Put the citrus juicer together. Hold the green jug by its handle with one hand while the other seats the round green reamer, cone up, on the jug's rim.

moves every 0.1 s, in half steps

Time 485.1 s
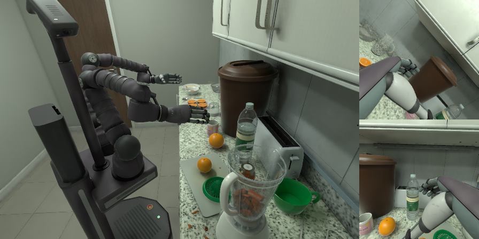C529 R512596420546570554589460476114t515476637i521609641m504609641r487610636l472611618e397556451 L487587544564506423423503437114t515524637i521391641m504391641r487390636l472389618e368545524

R499500498 L499498498
hold
Ri501500500r500488501l500497502
Ri502500500m501500500r501451491l498472508
Ri502500500m502500500r502430464l501433494
Rm502500500r503444439l505427459
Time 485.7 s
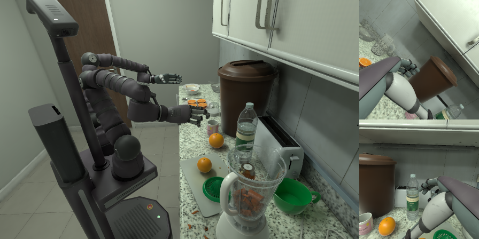C529 R512596420546570554589460476114t515475637i523609641m505609641r489544610l472554619e397556452 L487587544564506423423503437114t515524637i521391641m504391641r487390636l472389618e368545524

Rr502475454l506460441
Rl504491459
Rr501499492l502502483
Rr500501494l501501494
Rr500501495
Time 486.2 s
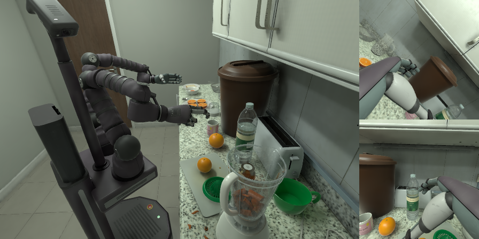C529 R512596420546570554589460476114t515475637i523609641m506609641r491532571l478532563e397556452 L487586544564506423423503437114t515524637i521391641m504391641r487390636l472389618e368545524

Li501500500r500512501l500503502
Li502500500m501500500r501549491l498528508
Li502500500m502500500r502570464l501567494
Lr503556439l505573459
Li501500500r502525454l506540441
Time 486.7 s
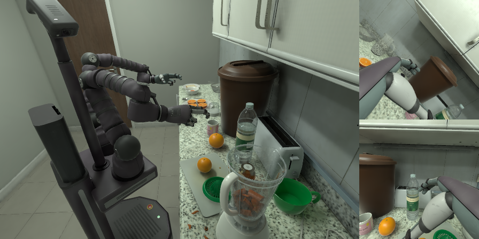C529 R512596420546570554589460476114t515475637i523609641m506609641r491532570l478532563e397556452 L487587544564506423423503437114t515525637i523391641m506391641r490467585l475469593e368545524

Ll504509459
Lr501501492l502498483
Rt500501501i500499500m500499500 Lt500499500i500501500m500501500r500499493l501499494
R514502488497502506500t500511502i500488500m500488500 L504502482503504501500t500489502i500512500m500512500
R533506473491506514500 L514510458507508501500t500486502
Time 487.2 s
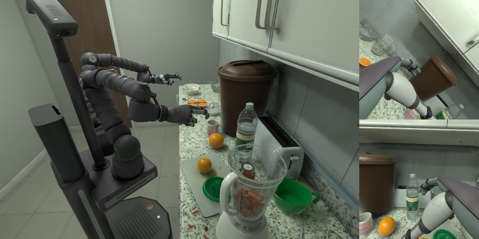C529 R513596420545572553589461476103t515483639i523601641m506602641r491532570l478532563e397556451 L487587543563506423422503437105t515519638i524399641m506399641r491468570l478468563e368545524

R559512457485512524500t500514501i501489500m500488500e582460504 L525516432510514502500t500485502i500511500m500512500
R575516446481516533500t500514500i501489500m500488500e608456508 L532522412514518501500i500512500m500512500
R585518439481520537500t500513500i500488500m500488500e628458511 L534526402515520503500i500512500m500512500
R589520437483522541500t500512500i500488500m500488500e636464509 L536528397518522504500t500500497i500512500m500512500
R590522436488522541500t500511500i500488500m500488500e643472505 L535528395518524504500t500496498i500505500m500505500
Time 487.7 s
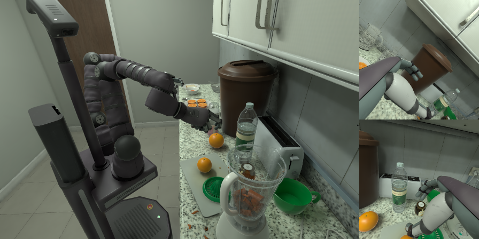C529 R527600408532586539593480469064t515503640i524582641m506582641r491532570l478532563e418547452 L493592526553515416415508448074t515506640i524417641m506417641r491468570l478468563e372545524

R590522436490524541500t500510500i500488500m500488500e640478495 L535528393518524504500t500490499i500504500m500504500
R589524434492526540500t500507500i500488500m500488500e629478474 L535528393517524502500t500494500i500504499m500503499l500500499
R589524434495528541500t500505500i500489500m500490500e616476454 L536530390517524502500t500482500i499512498m500511497r500499497l500500497
R589524434498530539500t500504500i500494500m500495500e609476437 L537530387517524502500t500496501i500503500m500503500r501500500l500500499
R590524436502530538500t500505500i500497500m500497500e610480425 L538532384518524504500t500484499i500505500m500505500r500500498l500500498
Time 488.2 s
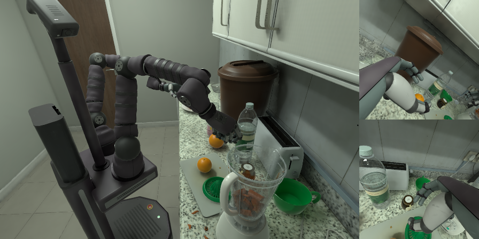C529 R544606395511594532588506452037t515514640i524566641m506567641r491532570l478532563e444542446 L500599504538526411407511464050t515490640i523425640m506425639r491468569l478468561e379546525

R592524435505532536500t500499500i499497499m500497499l500500499e608482413 L540532383520526503500t500507500i501493501m501494502r500501502l500500502
R594526434506534533500t501514497i499491497m500490496r500501497l500500497e602486398 L540534379520528503500
R591528433509536529500t500506499i500497499m500497499r500500499l500500499e587488374 L541536374520528503500t500510500r500500502
R590528436511536524500t501515498i499495499m500495499r500500498l500500498e563488339 L542538371520528503500
R585526439513536516500t499495502i501506502m500506503r500500502l500500502e542492316 L543540368519530501500
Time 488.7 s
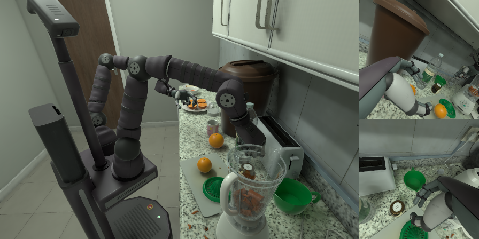C529 R562612382497593537571528435016t516528638i523559639m506559639r491532568l478532560e463539424 L508607479519539410402512484061t515496640i524420641m507420641r491468570l478468563e392548525

R582524445513534507500m500505502r500500502e525502305 L543542368521530500500
R576524450509534500500i501505501e516518310 L544544370519530501500
R573524459506532494500t500497500e510534315 L542544371520530503500
R571522462502530492500e516546335 L541544369520528503500
R572524466500528491500e529554364 L539542370519526501500
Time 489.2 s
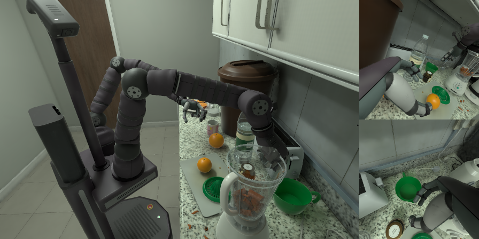C529 R578617373506591542555532423031t515519640i524565640m506565641r491532570l478532563e467542386 L516617453500551414401511507062t515496640i524420641m507420641r491468570l478468563e411552519

R574528469497526490500e544560395 L540542367518524499500
R576532473494526492500 L538542368518522499500
R575532476491524496500 L538542368520520499500
R575532476487522498500 L538542368520520499500
R577532479484520500500 L537542367517518498500
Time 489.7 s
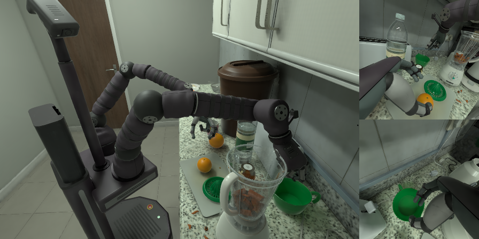C529 R595623367515592535542526413031t515518640i524565640m506565641r491532570l478532563e478555369 L524626427487561422403509524062t515496640i524420641m507420641r491468570l478468563e427557504

R580532480480518501500 L537542367517516498500
R582532483478516505500 L537542367516514496500
R581534486476516506500 L536542367516512496500
R579536487476514506500 L535542370516512496500
R576540489476512506500 L533544376516510496500
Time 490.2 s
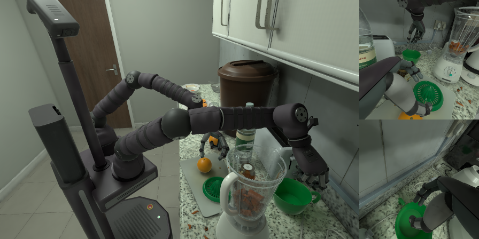C529 R610630363515597521532516407031t515518640i524565640m506565641r491532570l478532563e497571369 L531635403480569430406507534062t515496640i524420641m507420641r491468570l478468563e440566483

R570540490479510507500 L530546386514510497500
R559542491482510505500 L524548401512508496500
R546542493486508503500e565580540 L518548423510506497500
R532544496488506502500e547566529 L513546443507504496500
R517536498 L506536465
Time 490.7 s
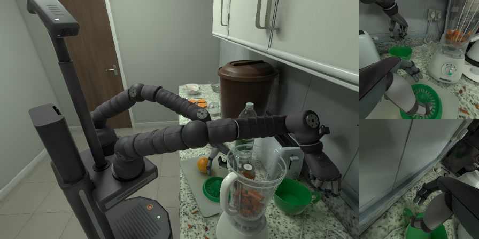C529 R622640360512599508526505403031t515518640i524565640m506565641r491532570l478532563e512587377 L537646384477575438409506540062t515496640i524420641m507420641r491468570l478468563e446577465

L501522481
hold
R497500499
R497498499
hold
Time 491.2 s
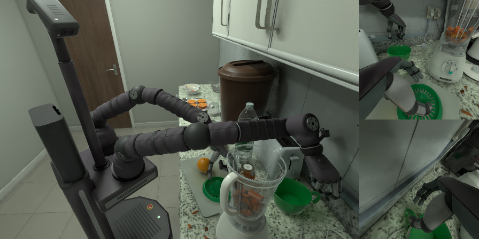C529 R623642360512599507525504403031t515518640i524565640m506565641r491532570l478532563e513590378 L537648382478576438409506540062t515496640i524420641m507420641r491468570l478468563e447579463

hold
hold
hold
R496494500 L496496502
R494492501 L494496501
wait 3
R496498500
hold
R496498500
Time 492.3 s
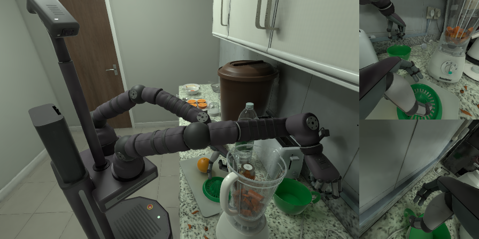C529 R623641360512599507525504403031t515518640i524565640m506565641r491532570l478532563e513589378 L537648382478576438409506540062t515496640i524420641m507420641r491468570l478468563e447579463

R496504500498502501500 L496510502
R496514500499506503500 L495524503503500501500
R496524500 L495538503
R496530502 L495546503
R496528502498502501500 L496546502
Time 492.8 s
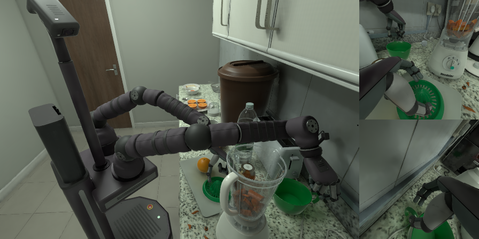C529 R623645360511599506523504403031t515518640i524565640m506565641r491532570l478532563e514591378 L536654383477576439409505540062t515496640i524420641m507420641r491468570l478468563e448581463

R496528502 L496544502
R498524501 L496536502
R498520501 L496528500
R498512501 L496518500
L497510499
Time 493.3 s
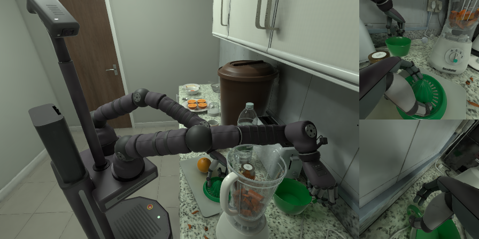C529 R623650360510599505522503403031t515518640i524565640m506565641r491532570l478532563e515593378 L536660383478576439409506540061t515496640i524420641m507420640r491468570l478468563e450584464

Lm499499500
Rt500504500i500497500m500496500 Lt500495500i500504500m499503500
Rt500506500i500495500m500495500 Lt500494500i500505500m499505500
Ri500495500m500495500 Li500505500
Rt500505500i500495500m500495500 Lt500499500i500505500m499505501
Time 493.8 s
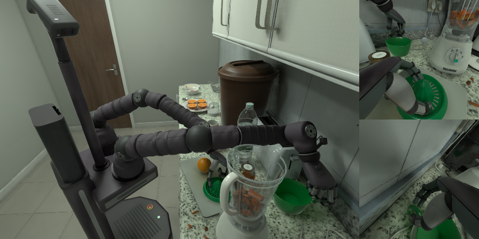C529 R623650360510599505522503403020t515524640i524560640m506560641r491532570l478532563e515593378 L537660383478576439409506540054t515493640i524425641m507423640r491468570l478468563e450584464

Rt500504500i500495500m500495500 Lt500503500i500505500m499499501
Rt500504500i500495500m500495500 Li500505500
Rt500505500i500495500m500495500 Lt500498500i499501500m499501500
Rt500500499i499500500m500495500 Lt500491499i499503499m499504499r500500498l500500498
Rt500499500m500495500 Lt500486499i499506499m499506499r500500496l500500497
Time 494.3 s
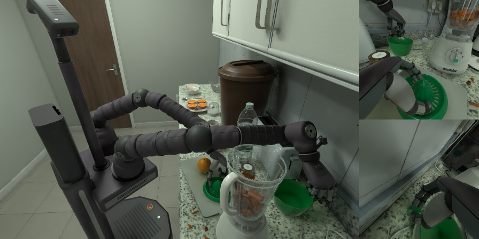C529 R623650360510599505522503403011t515527640i524556641m506551641r491532570l478532563e515593378 L537660383478576439409506540051t515492640i524428641m507424640r491468569l478468562e450584464

Rm500495500 Lt500486498i499508498m499508498l500500497
Rt500502499i500498499m500499499 Lt501486498i499508498m499509498r500500496l500499497
Rt500509498i500495499m500498498r500500498l500500498 Lt501486499r500499496l500499497
Rt501514497i499492498m500496497r500500496l500500497 Lt501487499i499508498l500499497
Rt501514496i499492497m500495497l500500497 Lr500499497l500499497
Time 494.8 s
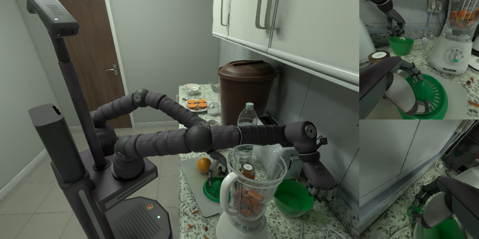C529 R623650360510599505522503403005t515531639i524554641m506547639r491532568l478532561e515593378 L537660383478576439409506540049t515491640i524429640m507425640r491467563l478467557e450585464

Ri499492497m500494498r500501496l500501497 Lr500499497l500499497
R496492500t502509498r500501496l500501497 L494500501
R496486500t502502500i499496499m500499500l500501497 L494494501r500499497l500499498
R496478500t500500501i500501501r500501497l500501497 L494484501
R496470500t500501500i500500501m500499500r500501497l500501497 L496474500
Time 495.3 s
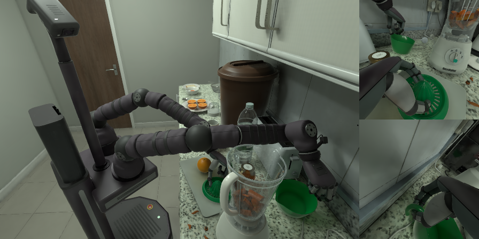C529 R623649360510599505522503403000t516535638i523549639m506545639r491534562l478534555e515592378 L536659383478576439409505540047t515490640i523429640m506427640r491465558l478465553e450584464

R496464500r500501497 L497466499t501486499i499509499m500508499r500498499l499499499e492490489
R496462500t500503500i500498500r500502498l499501498 L497462499e490488485
R496472500r500501499 L497470499
R496482500t500503499m500498499
Rt500504499i500498499m499497499
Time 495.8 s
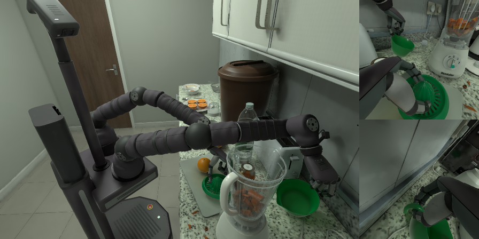C529 R623643360510599505522503403000t516536639i523548640m507545639r491535559l477535553e514591379 L536654383478576439409505540046t515491640i523431641m507428641r491464558l477464552e448581463

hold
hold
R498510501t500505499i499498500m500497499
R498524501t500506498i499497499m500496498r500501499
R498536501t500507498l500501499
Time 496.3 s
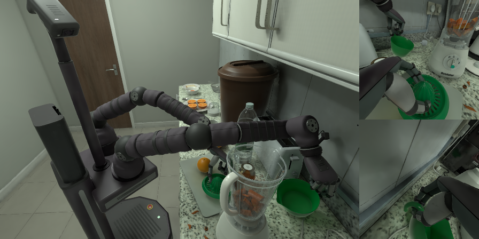C529 R623646361510599505522503403000t516537639i523547640m506544640r491536558l477535553e515591380 L536654383478576439409505540046t515491640i523431641m507428641r491464558l477464552e448581463

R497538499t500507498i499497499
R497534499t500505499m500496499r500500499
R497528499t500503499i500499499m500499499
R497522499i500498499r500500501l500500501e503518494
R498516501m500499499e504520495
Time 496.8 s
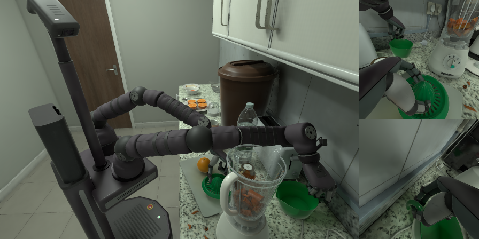C529 R623652360510599505522503403000t516537639i523547640m506544639r491536558l477536553e515593378 L536654383477576439409505540046t515491640i523431641m507428641r491464558l477464552e448581463

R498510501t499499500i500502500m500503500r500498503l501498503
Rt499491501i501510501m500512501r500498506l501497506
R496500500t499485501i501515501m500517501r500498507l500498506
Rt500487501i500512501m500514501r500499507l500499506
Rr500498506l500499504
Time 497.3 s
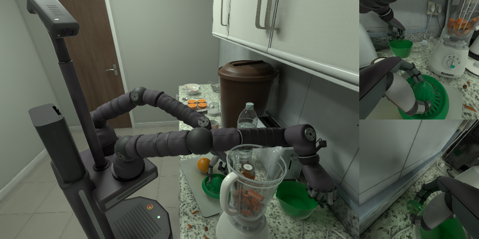C529 R623654360510599505522503403024t515523640i524562641m506562641r491533568l477532561e515595378 L536654383477576439409505540046t515491640i523431641m507428641r491464558l477464552e448581463

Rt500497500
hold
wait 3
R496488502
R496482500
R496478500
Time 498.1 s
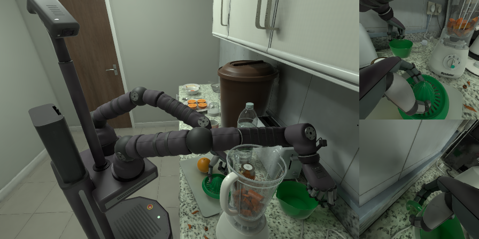C529 R623652360510599505522503403027t515521640i524563641m506563641r491532570l478532562e515594378 L536654383477576439409505540046t515491640i523431641m507428641r491464558l477464552e448581463

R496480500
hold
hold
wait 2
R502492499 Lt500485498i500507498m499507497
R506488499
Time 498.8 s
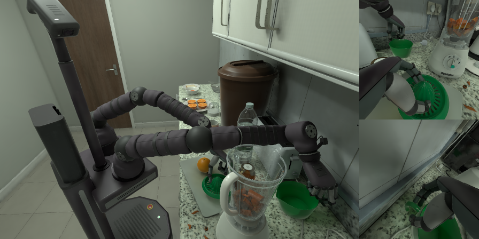C529 R623650360510599505522503403027t515521640i524563641m506563641r491532570l478532562e515594378 L536654383477576439409505540046t515491640i523431641m507428641r491464558l477464552e448581463

R511486499
R508488498
R505490497
hold
hold
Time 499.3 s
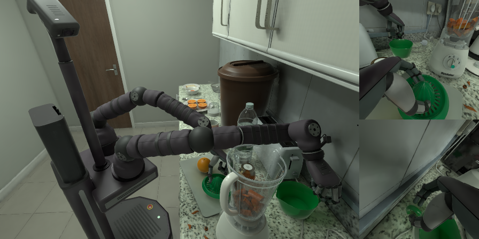C529 R626648360510599505522503403027t515521640i524563641m506563641r491532570l478532562e517596382 L536654383478576439409505540046t515490640i524431641m506428640r491464558l477464552e448581463

Rt500506500i500494500m500495500
hold
Rt500506500i500494500m500494500
Rt500505500i500494500m500494500
Rt500505500i500494500m500494500
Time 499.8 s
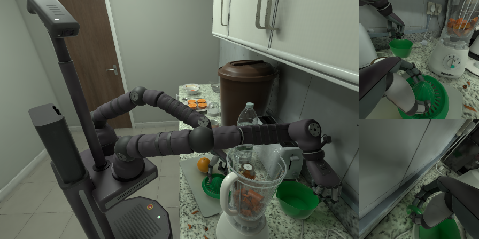C529 R626648360510599505522503403013t515528640i524555641m506556641r491532570l478532562e517596382 L536654383477576439409505540046t515490640i524431641m506428640r491464558l477464552e448581463

Rt500500499i500499500m500494500
Ri500500499m500494500
Rm500494500
Rt500507499i499495499m500499499
Rt501516496i498491497m500496496r500501497l500500498
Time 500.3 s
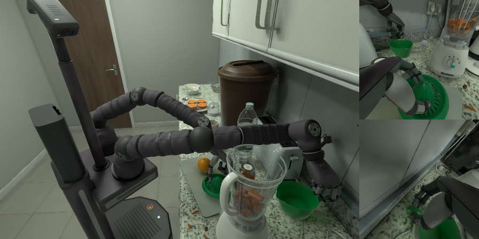C529 R626649360510599505522503403009t515527639i524554641m506549642r491532570l478532562e517596382 L536654383477576439409505540046t515490640i524431641m506428640r491464558l477464552e448581463

Rt502524493i498488495m499492494r500500496l500500497
Rt502524493i497488495m499490494r500500496
Ri497488495m499489494r500501496l500501497
Ri497487495r500501496l500501497
Rt503521493r500501497l500501497
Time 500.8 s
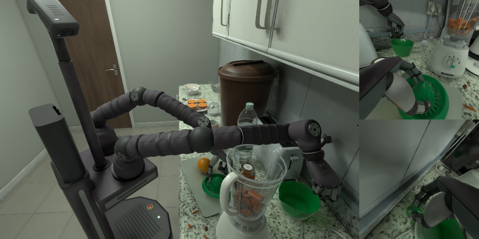C529 R626649360510599505522503403005t514531639i524552641m506549640r491533563l477533557e517596382 L536654383477576439409505540046t515490640i524431641m506428640r491464558l477464552e448581463

Rr500501497l500501497
hold
Rr500501497l500501497
hold
R496494500r500501498l500501498
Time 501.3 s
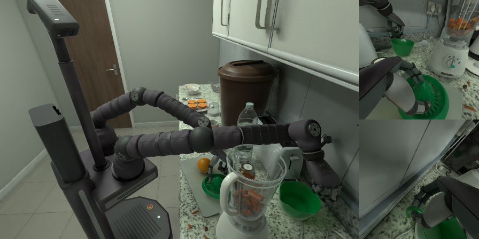C529 R626648360510599505522503403005t514531639i524552641m506549640r491535559l477534553e517596382 L536654383477576439409505540046t515490640i524431641m506428640r491464558l477464552e448581463

R494490501t503515496i498491496m500493496r500502498l500501499
R494482501
R492474502
R488468504i498492496
R484464504
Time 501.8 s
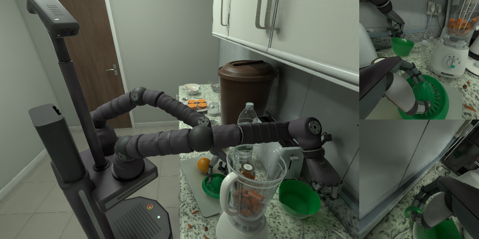C529 R625646360510599505522503403003t515531639i524550640m506549640r491537557l477535552e517595382 L536654383477576439409505540046t515490640i524431641m506428640r491464558l477464552e448581463

R484468504t503516495i498492497m500492496
R487478500t500506498i499496499m500497499
Rt500503499i500497500m500498500
Rt499494502i501499502m500501503r500495513l500496511
Rt499498501i500502501m500502501
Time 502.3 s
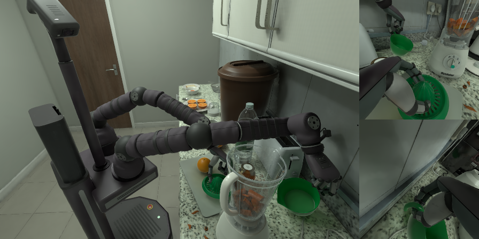C529 R624642360510599505522503403000t516536638i523547640m506545639r491534561l478533555e515591381 L536654383477576439409505540046t515490640i524431641m506428640r491464558l477464552e448581463

Rt500510497i499497498m500497498r500498507l500499505
R496500500t502520493i498492496m499491495r500501497l500501497
R494510501t502521493i498491496m499490495
R492520502r500501496l500501497
R489528501r500501497l500501497
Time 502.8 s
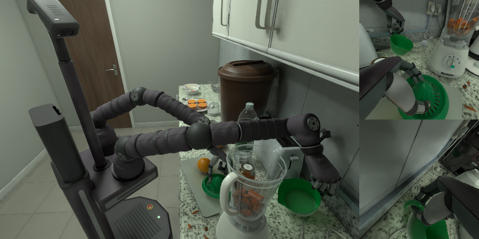C529 R623643360510599505522503403000t516540638i524547640m506544639r491533564l478533558e515591380 L536654383477576439409505540046t515490640i524431641m506428640r491464558l477464552e448581463

R487532500t501515494m500492496r500501497l500501497
R482532501t501508497i498495498m500495498r500501497l500501497
R478530501499500503500t500506499i499496499m500496499r500501497l500501497
R473526501t500506498r500501497e489498476
R471522502499500503500t500507498i499495498m499496498l499501498
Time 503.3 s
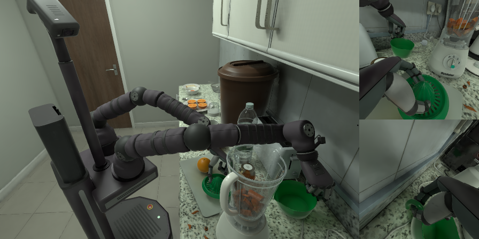C529 R621650361510599505522503403000t516539639i524547641m507544640r491535559l478534553e513590377 L536654383477576439409505540046t515490640i524431641m506428640r491464558l477464552e448581463

R469518501499500503500t500508497r500502498
R469512501499500503500
R470506500497500504500m500495498l500501500
R473502501m500496498
R475500500499500503500
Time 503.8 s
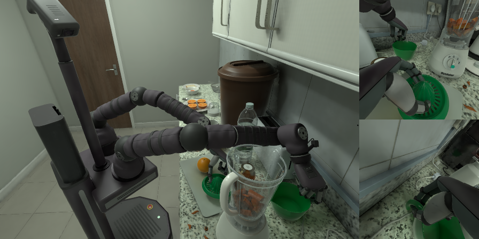C529 R615653361508600504522502403000t516539639i524547640m506544640r491537557l477536552e510587373 L536654383477576439409505540046t515490640i524431641m506428640r491464558l477464552e448581463

R479500502499500503500
Rt500502499i499500499m500502499r500498503l501498502
R491498500t499491500i501509500m500512500r500498506l501498505
Rt499483501i501515500m500517500r500495509l501497508
Rt499484501m500515501r500497509 Li498508498m501506498
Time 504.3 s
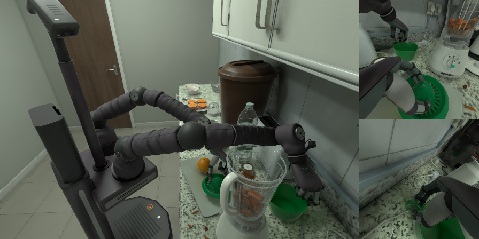C529 R613653361506600503522502403010t515530639i524556640m506556640r491533564l478533557e508585372 L536654383477576439409505540046t515490640i524431641m506428640r491464558l477464552e448581463

R496496500i499507501r500499506l500499505
Rl500499503
Rr500500501
R498496501
R503488501497500506500
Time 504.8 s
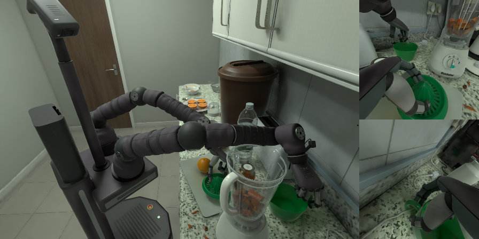C529 R613653361506600503522502403027t515521639i523563641m506563640r491532570l478531562e508585372 L536654383477576439409505540046t514490640i523431641m507429640r491464558l477464552e448581463

R505480502496500514500
R508476502495500516500
R506478503495500516500
hold
hold
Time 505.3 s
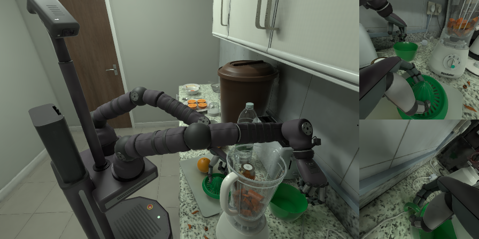C529 R614650361497600501522501402027t515521639i523563641m506563640r491532570l478531562e513590378 L536654383478576439409505540046t514490640i523431641m507429640r491464558l477464552e448581463

hold
hold
hold
R500496500500508500500
R504496498500516500500t500505500i500494499m500495500
R504496498500516500500
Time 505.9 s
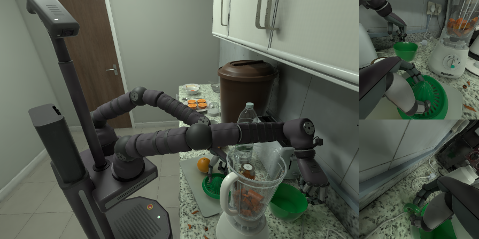C529 R615650361496600500517501402021t515524639i523559641m506560641r491532570l478531562e515592380 L536654383478576439409505540046t514490640i523431641m507429640r491464558l477464552e448581463

Rt500504500i500494500m500495500
Rt500504500i500496500m500495500
Ri500495500m500495500
Rt500504500i500495500m500495500
Rt500499500i500500499m500495500
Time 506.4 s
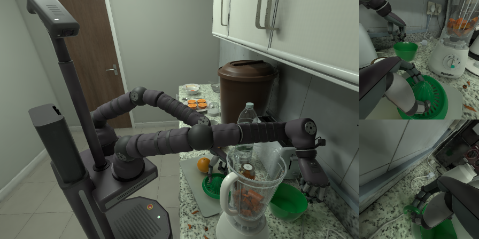C529 R615650360496600501514501401011t515528640i524553641m506554641r491532570l478531562e516594382 L536654383478576439409505540046t514490640i523431641m507429640r491464558l477464552e448581463

Ri500501500m500495500 Lt502485498m499506498
Rt501507498i499496498m500498498r500500499l500500499
Rt502516496i499492498m500496497r500500496l500501497
Rt502521494i498490496m500493495l500500497
Rt502519495r500500496l500500497
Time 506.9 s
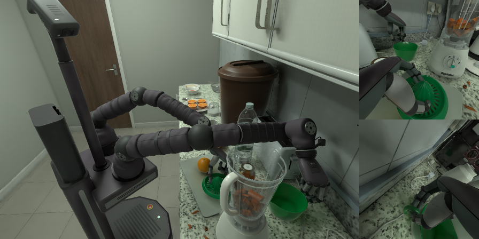C529 R615650361496600500515501401008t515529639i524552640m507552640r491532566l478532559e516594382 L536654383477576439409505540046t515490640i523431641m507429639r491464558l477464552e448581463

Rm499492496r500501496l500501497
Rl500501497
Rr500501497l500501497
Rr500501497l500501497
hold
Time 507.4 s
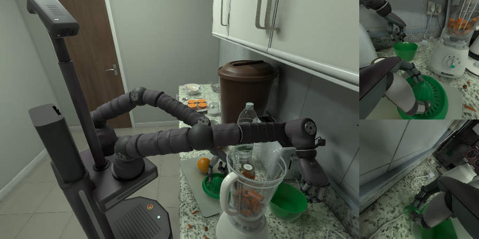C529 R615650361496600500515501401007t515529639i524552640m506552640r491534561l478533554e516594382 L536654383477576439409505540046t515490640i523431641m507429639r491464558l477464552e448581463

R496496500r500501497l499501498
R496490500
R496482500
R494472501r500502499l500501499
R492466502
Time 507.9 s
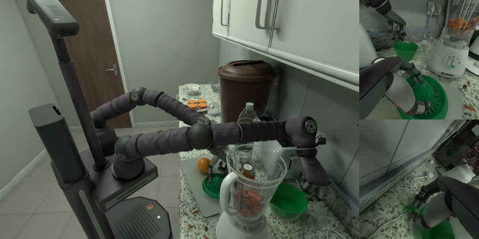C529 R615647361496600501514501401007t515529639i524552640m506552640r491536558l477535552e516593382 L536654383477576439409505540046t515490640i523431641m507429639r491464558l477464552e448581463

R488462504
R488468504
R490478503
hold
hold
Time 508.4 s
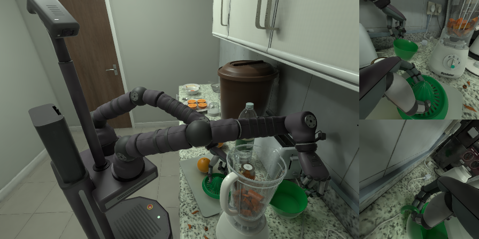C529 R614643361496600500515501401007t515530639i524552640m506552640r491536557l477535552e515590382 L536654383477576439409505540046t515490640i523431641m507429639r491464558l477464552e448581463

hold
R499506503500500496500
R502516508501500493500
R505524509501500488500e494502480
R504524512502500487500
R503522510503500489500
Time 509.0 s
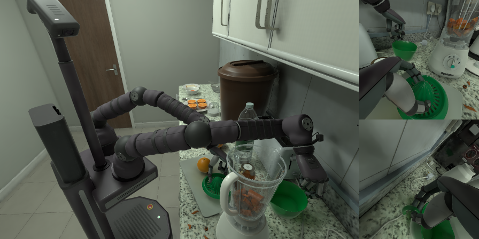C529 R615647362502600501515501401007t515529639i524552640m506551640r491536557l477535552e514589380 L536654383477576439409505540046t515490640i523431641m507429639r491464558l477464552e448581463

R503518510502500490500
R502516508502500492500t502518494i498490496m500494497
R501514506
hold
R498502501501500497500
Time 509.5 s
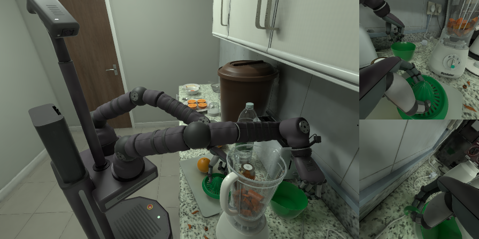C529 R616650364506600502515501401007t515529639i524551640m507551639r491536557l477535552e513589378 L536654383478576439409505540046t515490640i523431641m507429639r491464558l477464552e448581463

hold
hold
R496500502 Lt500485498i500508498m500505499
Rm499494499
Rt503528490i497486494m499490497r500500501
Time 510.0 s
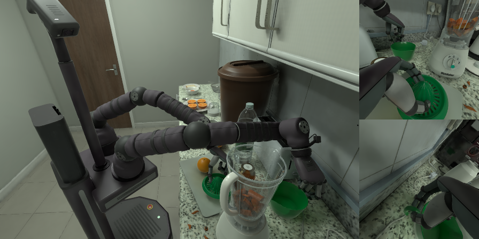C529 R616650364507600502515501401007t515529639i524551640m506552639r491536557l477535552e513589378 L536654383477576439409505540046t514490640i523431641m507428640r491464558l477464552e448581463

Rt504535485i496482491m499486494
R496496502t504536485
R496490500t504537484i495482491m499485493r500500499
R494482501i494482491 Lt501485498i499508498m499509498
R492474502
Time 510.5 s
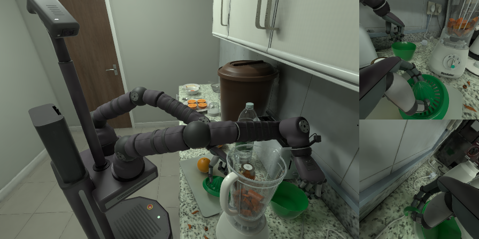C529 R616649364506600502515501401006t514530639i525550640m506551640r491536557l477535552e513588378 L536654383477576439409505540041t514487639i523433640m506429640r491464558l477464552e448581463

R490468503
R488464504
R488468502
Rt507536484m500483491
hold
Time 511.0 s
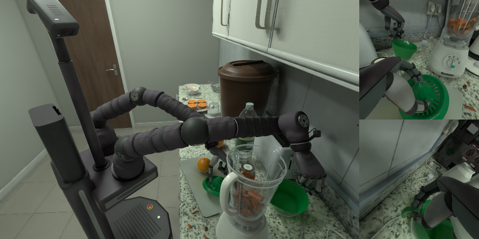C529 R615643364507600502515501401005t513531639i524550640m508552641r491536557l477535552e511585378 L536654383477576439409505540041t514488639i523434640m506429640r491464558l477464552e448581463

R496494500
hold
hold
R497506499 L496506502502500499500
R500514500501500497500t508535485i495482491m495482491 L496514502
R500522500 L496522502504500498500
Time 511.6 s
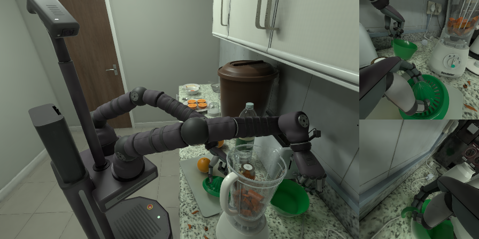C529 R615644364507600502515501401005t513531639i525550640m507552641r491536557l477535552e511585378 L536655383478577440409505540041t514488639i523434640m506429640r491464558l477464552e448582463

R500522500500500496500 L496522502t502486498m500509497
R499520498t508536484m502484492e502514490 L496520502
R499518498500500496500t504522490i494486494m501490495 L496518502502500499500
R499514498 L498516501502500499500
R500512500t502513494i496486494 L498514501t502489499i499505499m500506498
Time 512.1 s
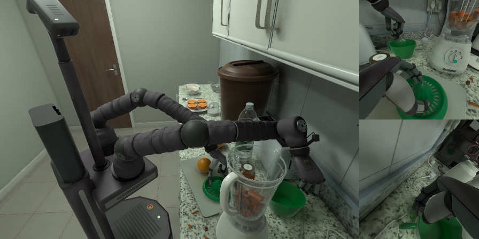C529 R616649364509600502515501401000t514552633i520544639m505534631r491536557l477535552e511586376 L536659383478578441409506541041t514488639i524435640m506430639r491464558l477464552e449583462

R498506501501500497500t503505498i500492496m500504503r500499503l500499502 L498510501502500499500t501496500i500501500m500502500
Rt501487504i502507500m501515507r500496508l501497506 L496508502t500501500i500498500m500499501
Rt499473506i502514501m502521507r500498509l501497507 Lt500502500i500496500m500497501
Rt499471507i502515502m501519508r500499507l500498507 Lt499504500i499495500m500495500
Ri502514503m500521509r500499505l500499505 Lt500505500i499491500m500494500r500502505l501502504
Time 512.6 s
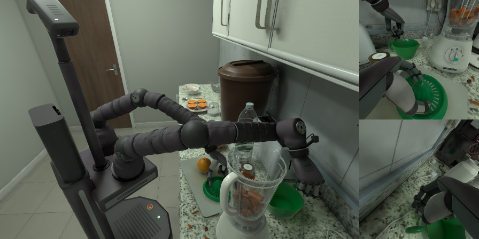C529 R616650364510599502515501401000t516552632i524549638m505539631r491534567l478532560e511586376 L537660383479578441409506541048t515491639i524430640m506427640r491464558l477464552e449583462

Rt498471507m500522510l500500503 Li499490500m500493500r500502506l501502505
Ri499506502m500517507r500499502 Lt499504500i500495500r500502506l500502506
Ri499501500 Li501500500m499496501r500502506l500501506
Rt500499500i499500500m500501500 Lt499498500i500502500m500501500r500502506l500502505
Lt500492500i500504500m500504500r500501502l500501501
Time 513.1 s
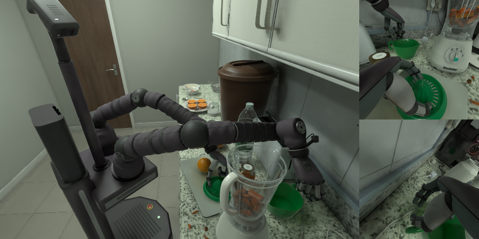C529 R616650364510599503515501401023t514523639i524561641m505561641r491532570l478532563e511586376 L537660383479578441409506541058t516495639i524423640m506421640r491468568l478468561e449583462

Rt501501501m501499500 Lt500486499i499506499m500507499r500499497l500499497
Rm501500500 Lt500486499i499506499m499508499r500500496l500499497
Lt500493499r500499496l500499497
Lt500497500i500502500m500504500r500499497l500499497
Lt499499500i500501500m500502500r500499497l500499497
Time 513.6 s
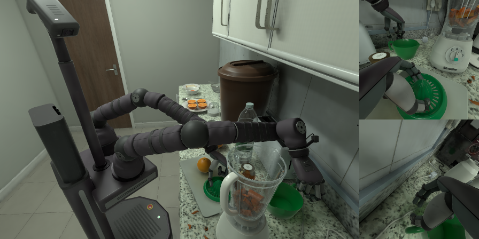C529 R616650364510599503515501401022t515524640i524561641m506561641r491532570l478532563e511586376 L537660383479578441409506541046t516487639i523427640m506425640r491466563l477467557e449583462

Lt499500500i500499500r500499497l500499497
Lt499501500m500501500l500500499
Lt499502500i500499500r500500501l500500501
R496488502500498500500t500497500i499502500m500502500 Lt499502500i500499500m500499500r500501503l500501502
R496468505500494500500 Lt499502500r500501504l500501503
R491456509500486500500 L498500501502500499500r500501504l500501503
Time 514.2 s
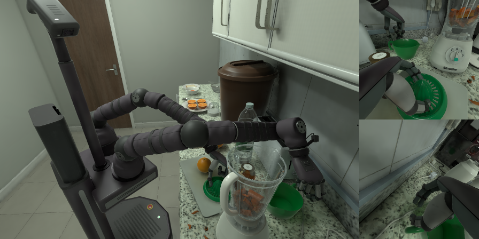C529 R616649364510599503516501401026t515522640i523563641m506562641r491532570l478532563e510586376 L537660383479578441409506541049t516489639i523425640m506425640r491466564l478467557e449583462

R486454516499478503500 Lt499501500i500501500m500501500
R481466519499470503500 L496500502504500498500r500501502l500501502
R480478522499466503500
R480488522499466503500 L496500500504500498500r500500501
R479494520499468503500e473478478 Lr500500501l500500501
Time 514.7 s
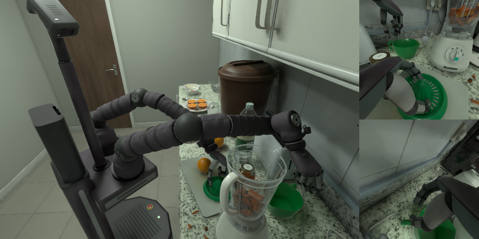C529 R613643367508600504532501405027t515521640i523563641m506563641r491532570l478532563e505578373 L537660384479579442409506541049t516489639i523426640m507425640r491468567l478468560e449583462

R481500519501472502500 L497500499r500500501
R482504517500474500500 L498500501502500499500
R485508515500476500500 Lr500500501
R485514515500478500500 L498500501504500498500
R487520514500482500500
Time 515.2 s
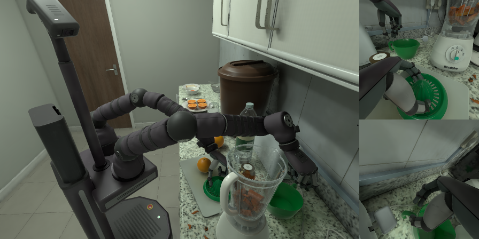C529 R610644371506600504549501413027t515521640i523563641m506563641r491532570l478532563e500574370 L537660384480580444409506541049t516489639i523426640m507426640r491468568l478468561e448583461

R490526510500486500500
R492528506500490500500
R495528503 L496500500502500499500
R496520502
R496510500 L496500500
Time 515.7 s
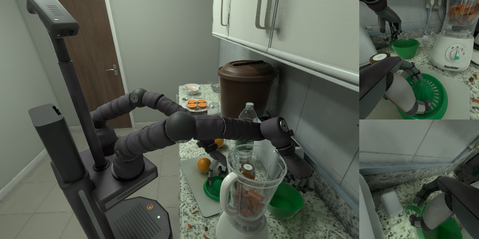C529 R609650373506600505557501418027t515521640i523563641m506563641r491532570l478532563e499574369 L537660384480581445409505541049t516489639i523426640m507426640r491468568l478468561e448582460

hold
hold
Rt500506500i500494500m500494500 Lt499497500i500502500m500502500
Lt499492499i500504499m500505499r500499497l500499498
Rt500505500i500494500m500494500 Lt500486499i500506499m499507499l500499497
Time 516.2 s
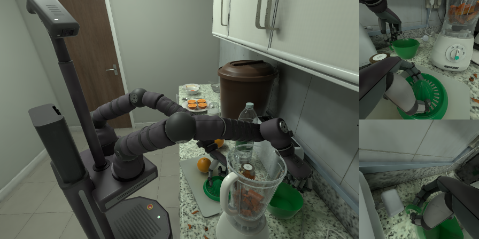C529 R609650373506600505557501418016t515526640i523558641m506557641r491532570l478532563e499574369 L537660384480581445409506541046t516488639i524428640m507426640r491467567l477467559e448582460

Rt500504500i500494499m500494499 Lm499507498r500499496
Rt500504500i500494499m500494499 Lt500487498i499506499m499509498r500499497l500499497
Rt500505500i500494500m500494500 Lt500487498m500510498r500499497l500499497
Rt500503499i500499499m500499499 Lr500499497l500499497
Rt501508497i499498498m500497497r500501498l500500498 Lr500499497l500499497
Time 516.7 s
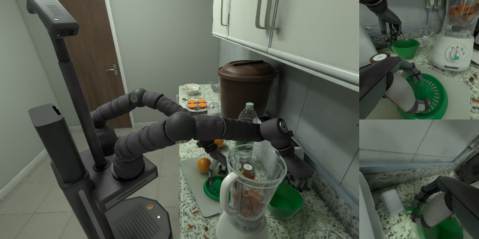C529 R609650373506600505557501418010t515528640i524553641m507553641r491532570l478532563e499574369 L537660384481581445409506541044t516487639i524430640m506426640r491465561l477466555e448582460

Rt501514495i499496497m499495496r500500496l500500497 L496502500500500500500
Rt501515496i499494498m499493497r500500496l500500497 Lr500499497l500499498
R497498499498502501500t501513496r500500496l500500497 L496500500
R498498496497508504500t501513497i499493498r500501496l500501497 L496498500
R499500494497514504500l500501497 L496496500
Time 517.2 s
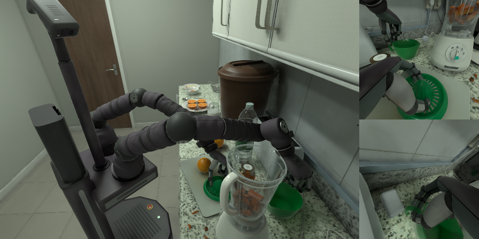C529 R609650372505600504555501416008t515529639i524552640m506553640r491533563l478532557e500575369 L537660384481581445409506541044t516487639i524430640m506426640r491464558l477465552e448582460

R497500490498520505500r500501497l500501497 L496494500
R496500488497524506500r500501497l500501497 L497490499
R495500487496526509500 L497488499
R496502484496528509500r500501497l499501498e534536516 L498486501
R495502482496530509500e534538516 L498484501
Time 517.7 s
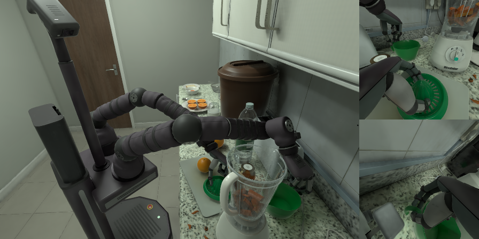C529 R609651370501600502540501408008t515529639i524552640m506553640r491535559l477534553e504578372 L537659384480581445409506541044t516487639i523430640m506426641r491464558l477465552e448582460

R495504482496532509500 L498482501
R495502482496532509500r500502499l500502499 L497482499
R493504483498532508500 L496482500
R493502483498530508500 L496482500
R492502481498530510500 L496482500
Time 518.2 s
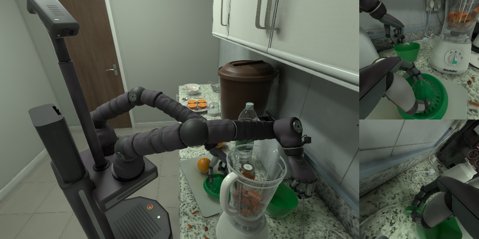C529 R608651366495600500519501402008t515529639i524552640m506553640r491537557l477536552e510585376 L537655384481581445409506541044t516487639i523430640m506426641r491464558l477465552e447580460

R493502483498528510500 L497484499
R494502485498526508500 L498484501
R493502488499522507500 L498486501
R494500489500516504500 L496488502
hold
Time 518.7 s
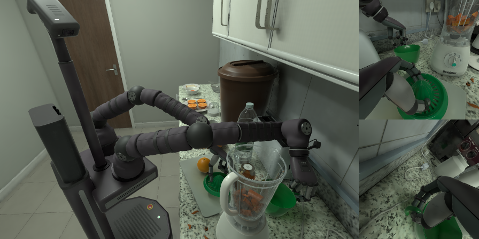C529 R607652363490599501503501400008t515529639i524552640m506553640r491537557l477536552e516592381 L537653384481581445409506541044t516487639i523430640m506426641r491464558l477465552e446579460

hold
R496498500
hold
Lm500511496
R495498498500502500500 L498494501
R486498499500504500500 L499484503
R474498498500508500500 L501470506500498500500
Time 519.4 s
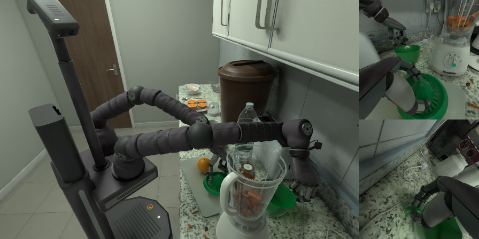C529 R607652363490599501501501400008t515529639i524552640m506553640r491537557l477536552e516592382 L537652384480581445409506541044t516487639i523430640m506426640r491464558l477465552e446579460

R461498498500512500500 L503454510500496500500
R452498499500516500500 L503442514500492500500
R447496499499518498500e470468469 L500436521500488500500
R443492499499518494500 L495434525500482500500
R433480497498516483500 L487440530500474500500
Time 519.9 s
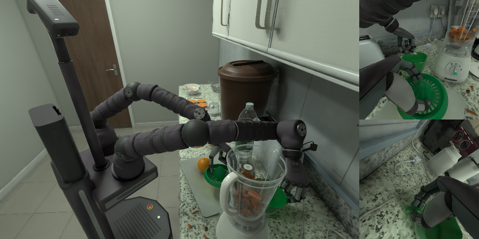C529 R599652363491600502491501400008t515529639i524552640m506553640r491537557l477536552e511585376 L538642387484581444407506535044t516487639i523430640m506426640r491464558l477465552e442572460

R423472500497516474500 L479446534502466499500
R420472502497516474500 L469458535502462499500
R423478505498518479500t502513496i498493497 L463468536502464499500
R430488506499520489500 L457482534500468500500
R436494507499520498500 L456492533500472500500
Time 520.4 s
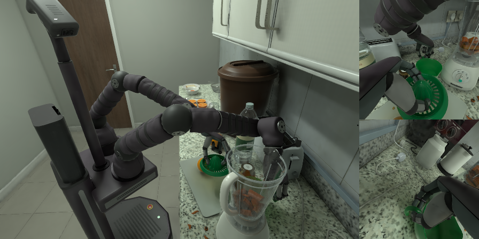C529 R585648363507600500480501402008t515530639i524552640m506553640r491537557l477536552e496568372 L533634394497581442401506513044t516487639i523430640m506426640r491464558l477465552e429559459

R436496512500524504500e478478501 L457498525500478500500
R433496515501528506500e482484500 L461502521502482499500
R429496520503534505500 L469504514500488500500
R425498522503538505500 L477506512500492500500
R425498522503538505500 L484506508500494500500
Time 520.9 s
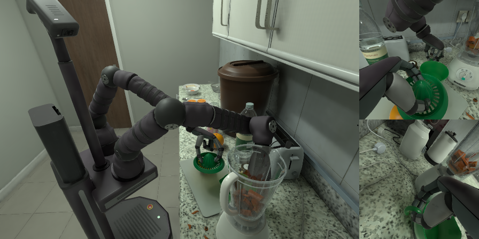C529 R572648366504600499461501408008t515529639i524552640m506553640r491537557l477536552e491563373 L527635398505581442400506500044t516487639i523430640m506426640r491464558l477465552e421553457

R431498523504536507500 L489506506
R437498522504534507500 L492504502
R443498521504530507500 L494504501
R450498520503526505500 L496502500
R455498517503522505500
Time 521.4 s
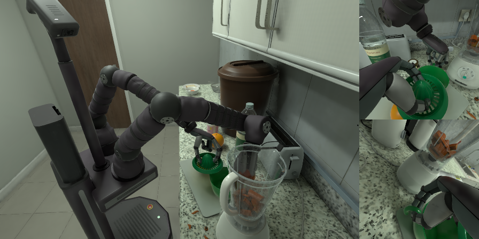C529 R560648370501600501441501419008t515529639i524552640m506553640r491537557l477536552e488559375 L526636398506581442400506499044t516487639i523430640m506426640r491464558l477465552e420552457

R462498514503518505500
R470498512505514504500
R481498508504510503500
R488498504e502506492
R494498501501502502500
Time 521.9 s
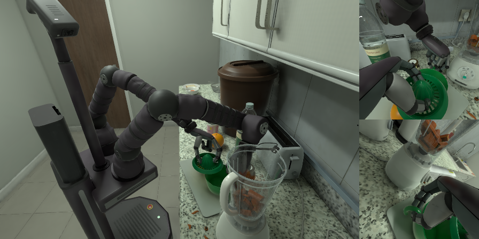C529 R555648373499600503433501425008t515529639i524552640m506553641r491537557l477536552e487557376 L526636398505581442400506499044t516487639i523430640m506426640r491464558l477465552e420552457

hold
hold
hold
L511500487505500502500
L524502473509500504500
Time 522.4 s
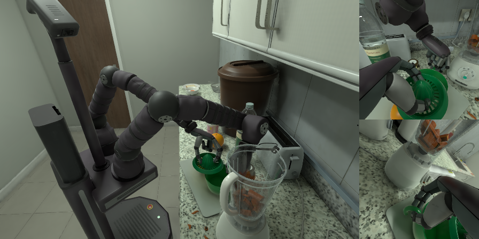C529 R554648373498600503433501426008t515529639i524552640m506553640r491537557l477536552e487558375 L527636398505582443400505499044t516487639i523430640m506426640r491464558l477465552e420553456

L533504460513500507500
L535504459513500507500
L532502462513498507500
L530502468512498505500
L527502470509500504500
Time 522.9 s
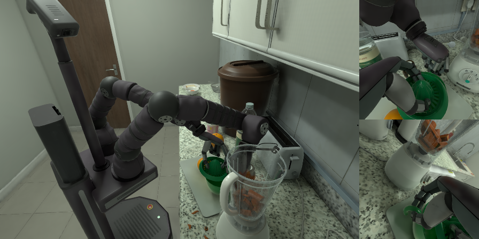C529 R554648373498600503433501426008t515529639i524552640m506553640r491537557l477536552e487558375 L533638391501586449400501499044t516487639i523430640m506426640r491464558l477465552e423562442

L524504473506500503500
L519504481
L514506484503500501500
L509506491
L504504495
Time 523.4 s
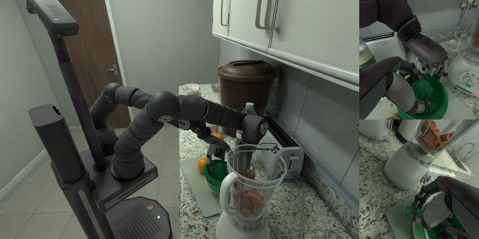C529 R554648373498600503433501426008t515529639i524552640m506553640r491537557l477536552e487558375 L538639387499588452400499499044t516487639i523430640m506426640r491464558l477465552e426568438

L502506499
L502504499
L501504497499500498500
L501502497498500496500
L499504498494500494500
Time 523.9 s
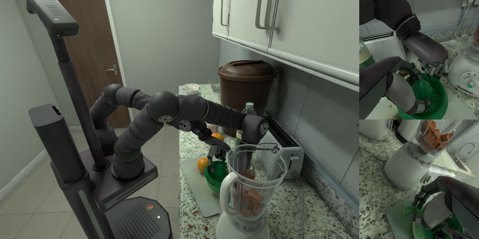C529 R554648373498600503433501426008t515529639i524552640m506553640r491537557l477536552e487558375 L539640386500588452400500499044t516487639i523430640m506426640r491464558l477465552e427569438

L496504502494500492500
L495506503490500490500
L493508504490500490500
L491508505492500489500
L491508505494500492500
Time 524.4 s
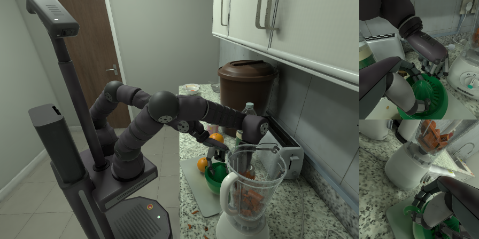C529 R554648373498600503433501426008t515529639i524552640m506553640r491537557l477536552e487558375 L538642387506585447400506499044t516487639i523430640m506426640r491464558l477465552e427566441

hold
hold
L496498500499500498500
hold
hold
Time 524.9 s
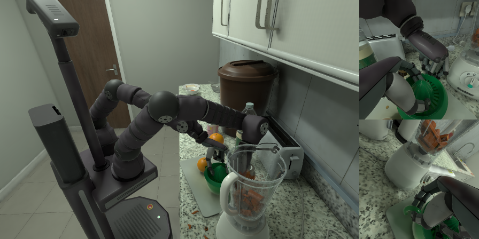C529 R554648373498600503433501426008t515529639i524552640m506552640r491537557l477536552e487558375 L538642387507584446400508498044t516487639i523430640m506426640r491464558l477465552e427565442

hold
L498500501
L498502501t500490499i499503500m500508497
Lt500496500i500501500m500503499
Lt500501500i500499500m500499500
Lt500503500i500497500m500497500
Lt500505500i500495500m500495500
Lt499507500i500494500r500502505l500502504
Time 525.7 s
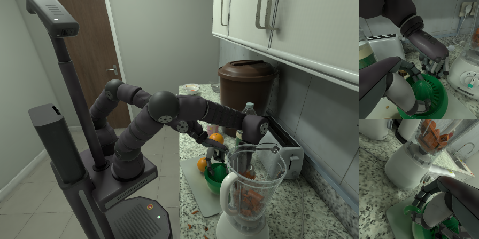C529 R554648373498600503433501426008t515529639i524552640m506552640r491537557l477536552e487558375 L538643387507584446400508499050t517489639i523427640m506423640r491464558l477465552e427565443

Lt498507500m500499500r500504508l501503506
Lr500503508l501503507
L496498500t498504500r500501506l500501506
L494484506t498503500r500500504
L491468514t498502500
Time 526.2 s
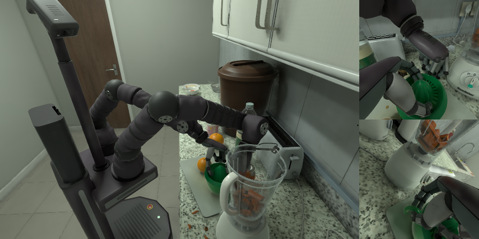C529 R554648373498600503433501426008t515529639i524552640m506552640r491537557l477536552e487558375 L538643387507584446400508499059t516496639i524422640m506422640r491468569l478468562e427565443

L486448533
L477434551t500498500r500500501
L469432573l500501501
L462432591t501506500i500492500m500492500
L455440603t500510500i500488500m500489500e459438572
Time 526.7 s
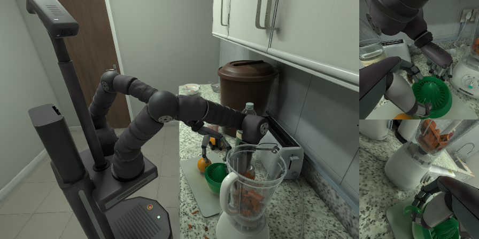C529 R554648373498600503433501426008t515529639i524552640m506552640r491537557l477536552e487558375 L534631397508584446400508498062t515497639i524420640m506420641r491468570l478469563e421556451

L454448609t500509500e457442577
L454458609m500496500e459450576
L455464603e461458575
L458470595e464466569
L461476584e468472563
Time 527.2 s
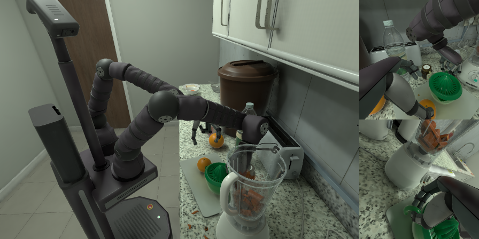C529 R554648373498600503433501426008t515529639i524552640m506552640r491537557l477536552e487558375 L526623418508584446400508498080t515506639i524411640m506411641r491468570l478469563e413545466

L465480575e472478554
L470484563e478482544
L480488543e486490528
Rt501513496m500493496 Le493496513
hold
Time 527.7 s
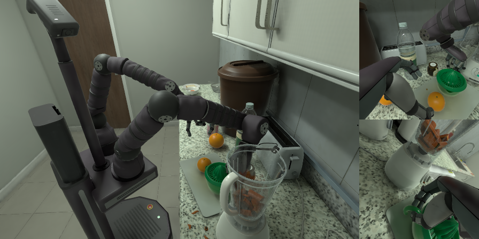C529 R554648373498600503433501426008t515529639i524552640m506552640r491537557l477536552e487558375 L521620430508584446400508498080t515506639i524411640m506411641r491468570l478469563e408542475

L496498502
hold
hold
R507498496500496500500
R518498491499490498500
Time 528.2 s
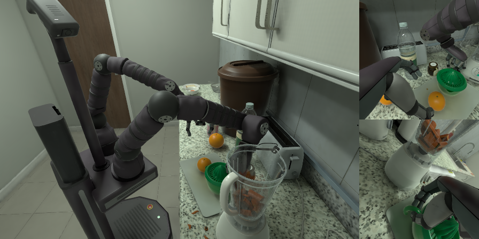C529 R554648373498600503433501426008t515529639i524552640m506552640r491537557l477536552e487558375 L521620430507584446400508498080t515506639i524411640m506411641r491468570l478469563e408542475

R530496484499484498500
R541496478499478498500
R550496475499472498500
R558496473499468498500
R565496472498464496500
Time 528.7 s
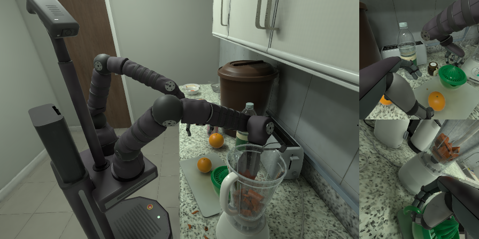C529 R563648368498600502446501416008t515529639i524552640m506552640r491537557l477536552e491562374 L521620430507584446400508498080t515506639i524411640m506411641r491468570l478469563e408542475

R567496473498462496500
R569496477500460496500e522530486
R570496483500460496500
R569498486501464497500
R566498487499468498500
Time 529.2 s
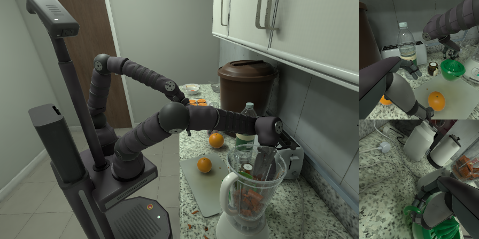C529 R578648364499600501469501405008t515529639i524552640m506552640r491537557l477536552e495567372 L521620430508584446400508498080t515506639i524411640m506411641r491468570l478469563e408542475

R564500493500474500500
R562502494500478504500
R566510496501482511500
R569518497503482519500
R570520499503482519500
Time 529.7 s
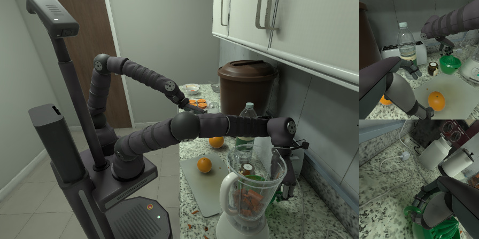C529 R591649363494600502485501401008t515529639i524552640m507552640r491537557l477536552e505578373 L521620430508584446400508498080t515506639i524411640m506411641r491468570l478469563e408542475

R564518502501482515500
R558510507500480509500
R555504509499480503500
R551498511499480498500
R549496510501480493500
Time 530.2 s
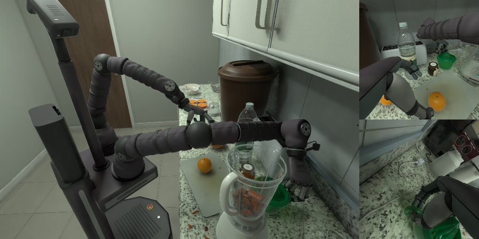C529 R602652363486599502497501400008t515529639i524552640m506552640r491537557l477536552e516592382 L521620430508584446400508498080t515506639i524411640m506411641r491468570l478469563e408542475

R542492511500482487500e508516507
R536488512500484479500
R532488513500488479500
R529490512502490483500
R528492510502492487500
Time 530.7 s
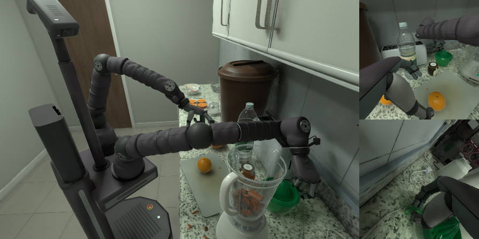C529 R612651366496600500509501400008t515529639i524552640m506552640r491537557l477536552e516592382 L521620430507584446400508498080t515506639i524411640m506411641r491468570l478469563e408542475

R525496509502494490500
R522496507501496493500
R516496505500496496500
hold
R503498501
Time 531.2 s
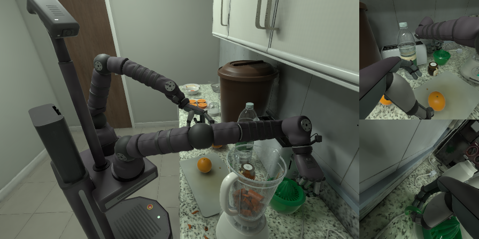C529 R617650367501600501512501401008t515529639i524552640m506552640r491537557l477536552e517594384 L521620430507584446400508498080t515506639i524411640m506411641r491468570l478469563e408542475

hold
Rt500514497m500494497
hold
hold
Rt500507498i499497498m499497498
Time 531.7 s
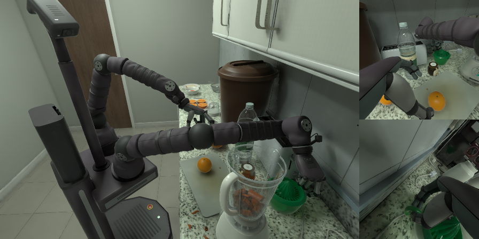C529 R617651367501600501512501401007t515529640i524552640m507552640r491537557l477536552e517594384 L521620430507584446400508498080t515506639i524411640m506411641r491468570l478469563e408542475

Rt500500499i500499500m499500500
Rt500498500i500502500m500502500
Rt500496500i500504500m500504500
Rt500493500i500510500m500510500r500498503l500499502
Rt500494500m500508500r500498506l500498505
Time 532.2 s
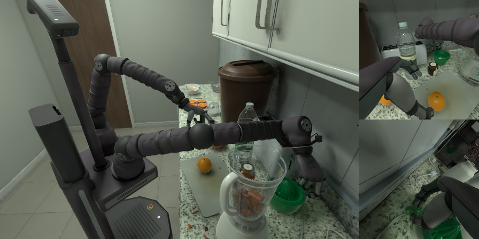C529 R617651367501600501512501401019t515524640i524557640m506558640r491536558l477536553e517594384 L521620430507584446400508498080t515506639i524411640m506411641r491468570l478469563e408542475

Rt500498500r500498506l500498505
Rr500499507l500498505
R496484502t500490500i500511500m500511500r500498506l500498505
R496462502t500483500i500517500m500517500r500498505l501498504
R494432501
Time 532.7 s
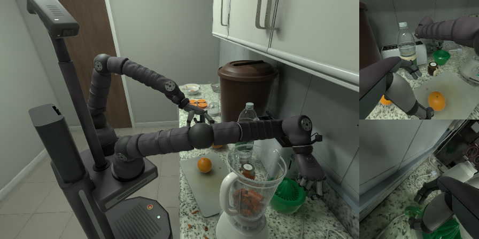C529 R617649367501600501512501401046t515511640i524573640m507573640r491532569l478532561e517594385 L521620430507584446400508498080t515506639i524411640m506411641r491468570l478469563e408542475

R488402499501498497500l500500501
R472392499502494495500e473440483
R449396498502490492500e439410449
R428412498502486490500
R408428497501482486500
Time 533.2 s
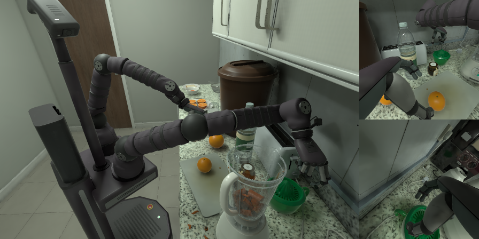C529 R612631367504600502517501401060t515504640i524579640m507579640r491532570l478532562e509580380 L521620430507584446400508499080t515506639i524411640m506411641r491468570l478469563e408542475

R394440500504478482500
R385452501506476481500
R383462502507476483500
R393474503506478486500
R406480503505482488500
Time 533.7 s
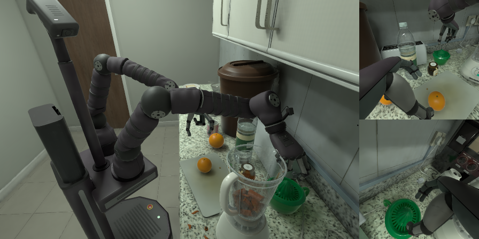C529 R592621367517598506532501405060t515504640i524579640m507579640r491532570l478532562e480552376 L521620430507584446400508499080t515506639i524411640m506411641r491468570l478469563e408542475

R432486500504486491500
hold
R481496499
hold
hold
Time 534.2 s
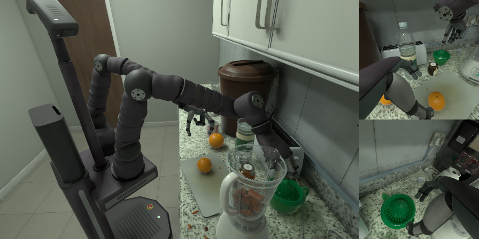C529 R584619367520598509538501408060t515504640i524579640m507579640r491532570l478532562e469544385 L521620430507584446400508499080t515506639i524411640m506411641r491468570l478469563e408542475

hold
hold
hold
hold
hold
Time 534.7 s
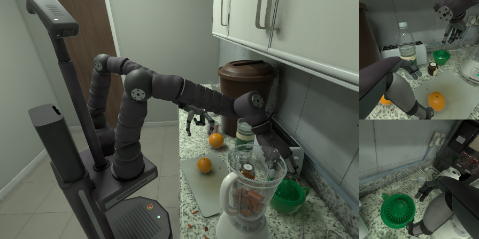C529 R584619367520598509538501408060t515504640i524579640m507579640r491532570l478532562e469544385 L521620430507584446400508499080t515506639i524411640m506411641r491468570l478469563e408542475

hold
hold
hold
hold
hold
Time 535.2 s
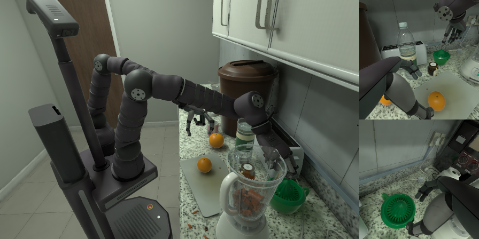C529 R584619367520598509538501408060t515504640i524579640m507579640r491532570l478532562e469544385 L521620430507584446400508499080t515506639i524411640m506411641r491468570l478469563e408542475

done
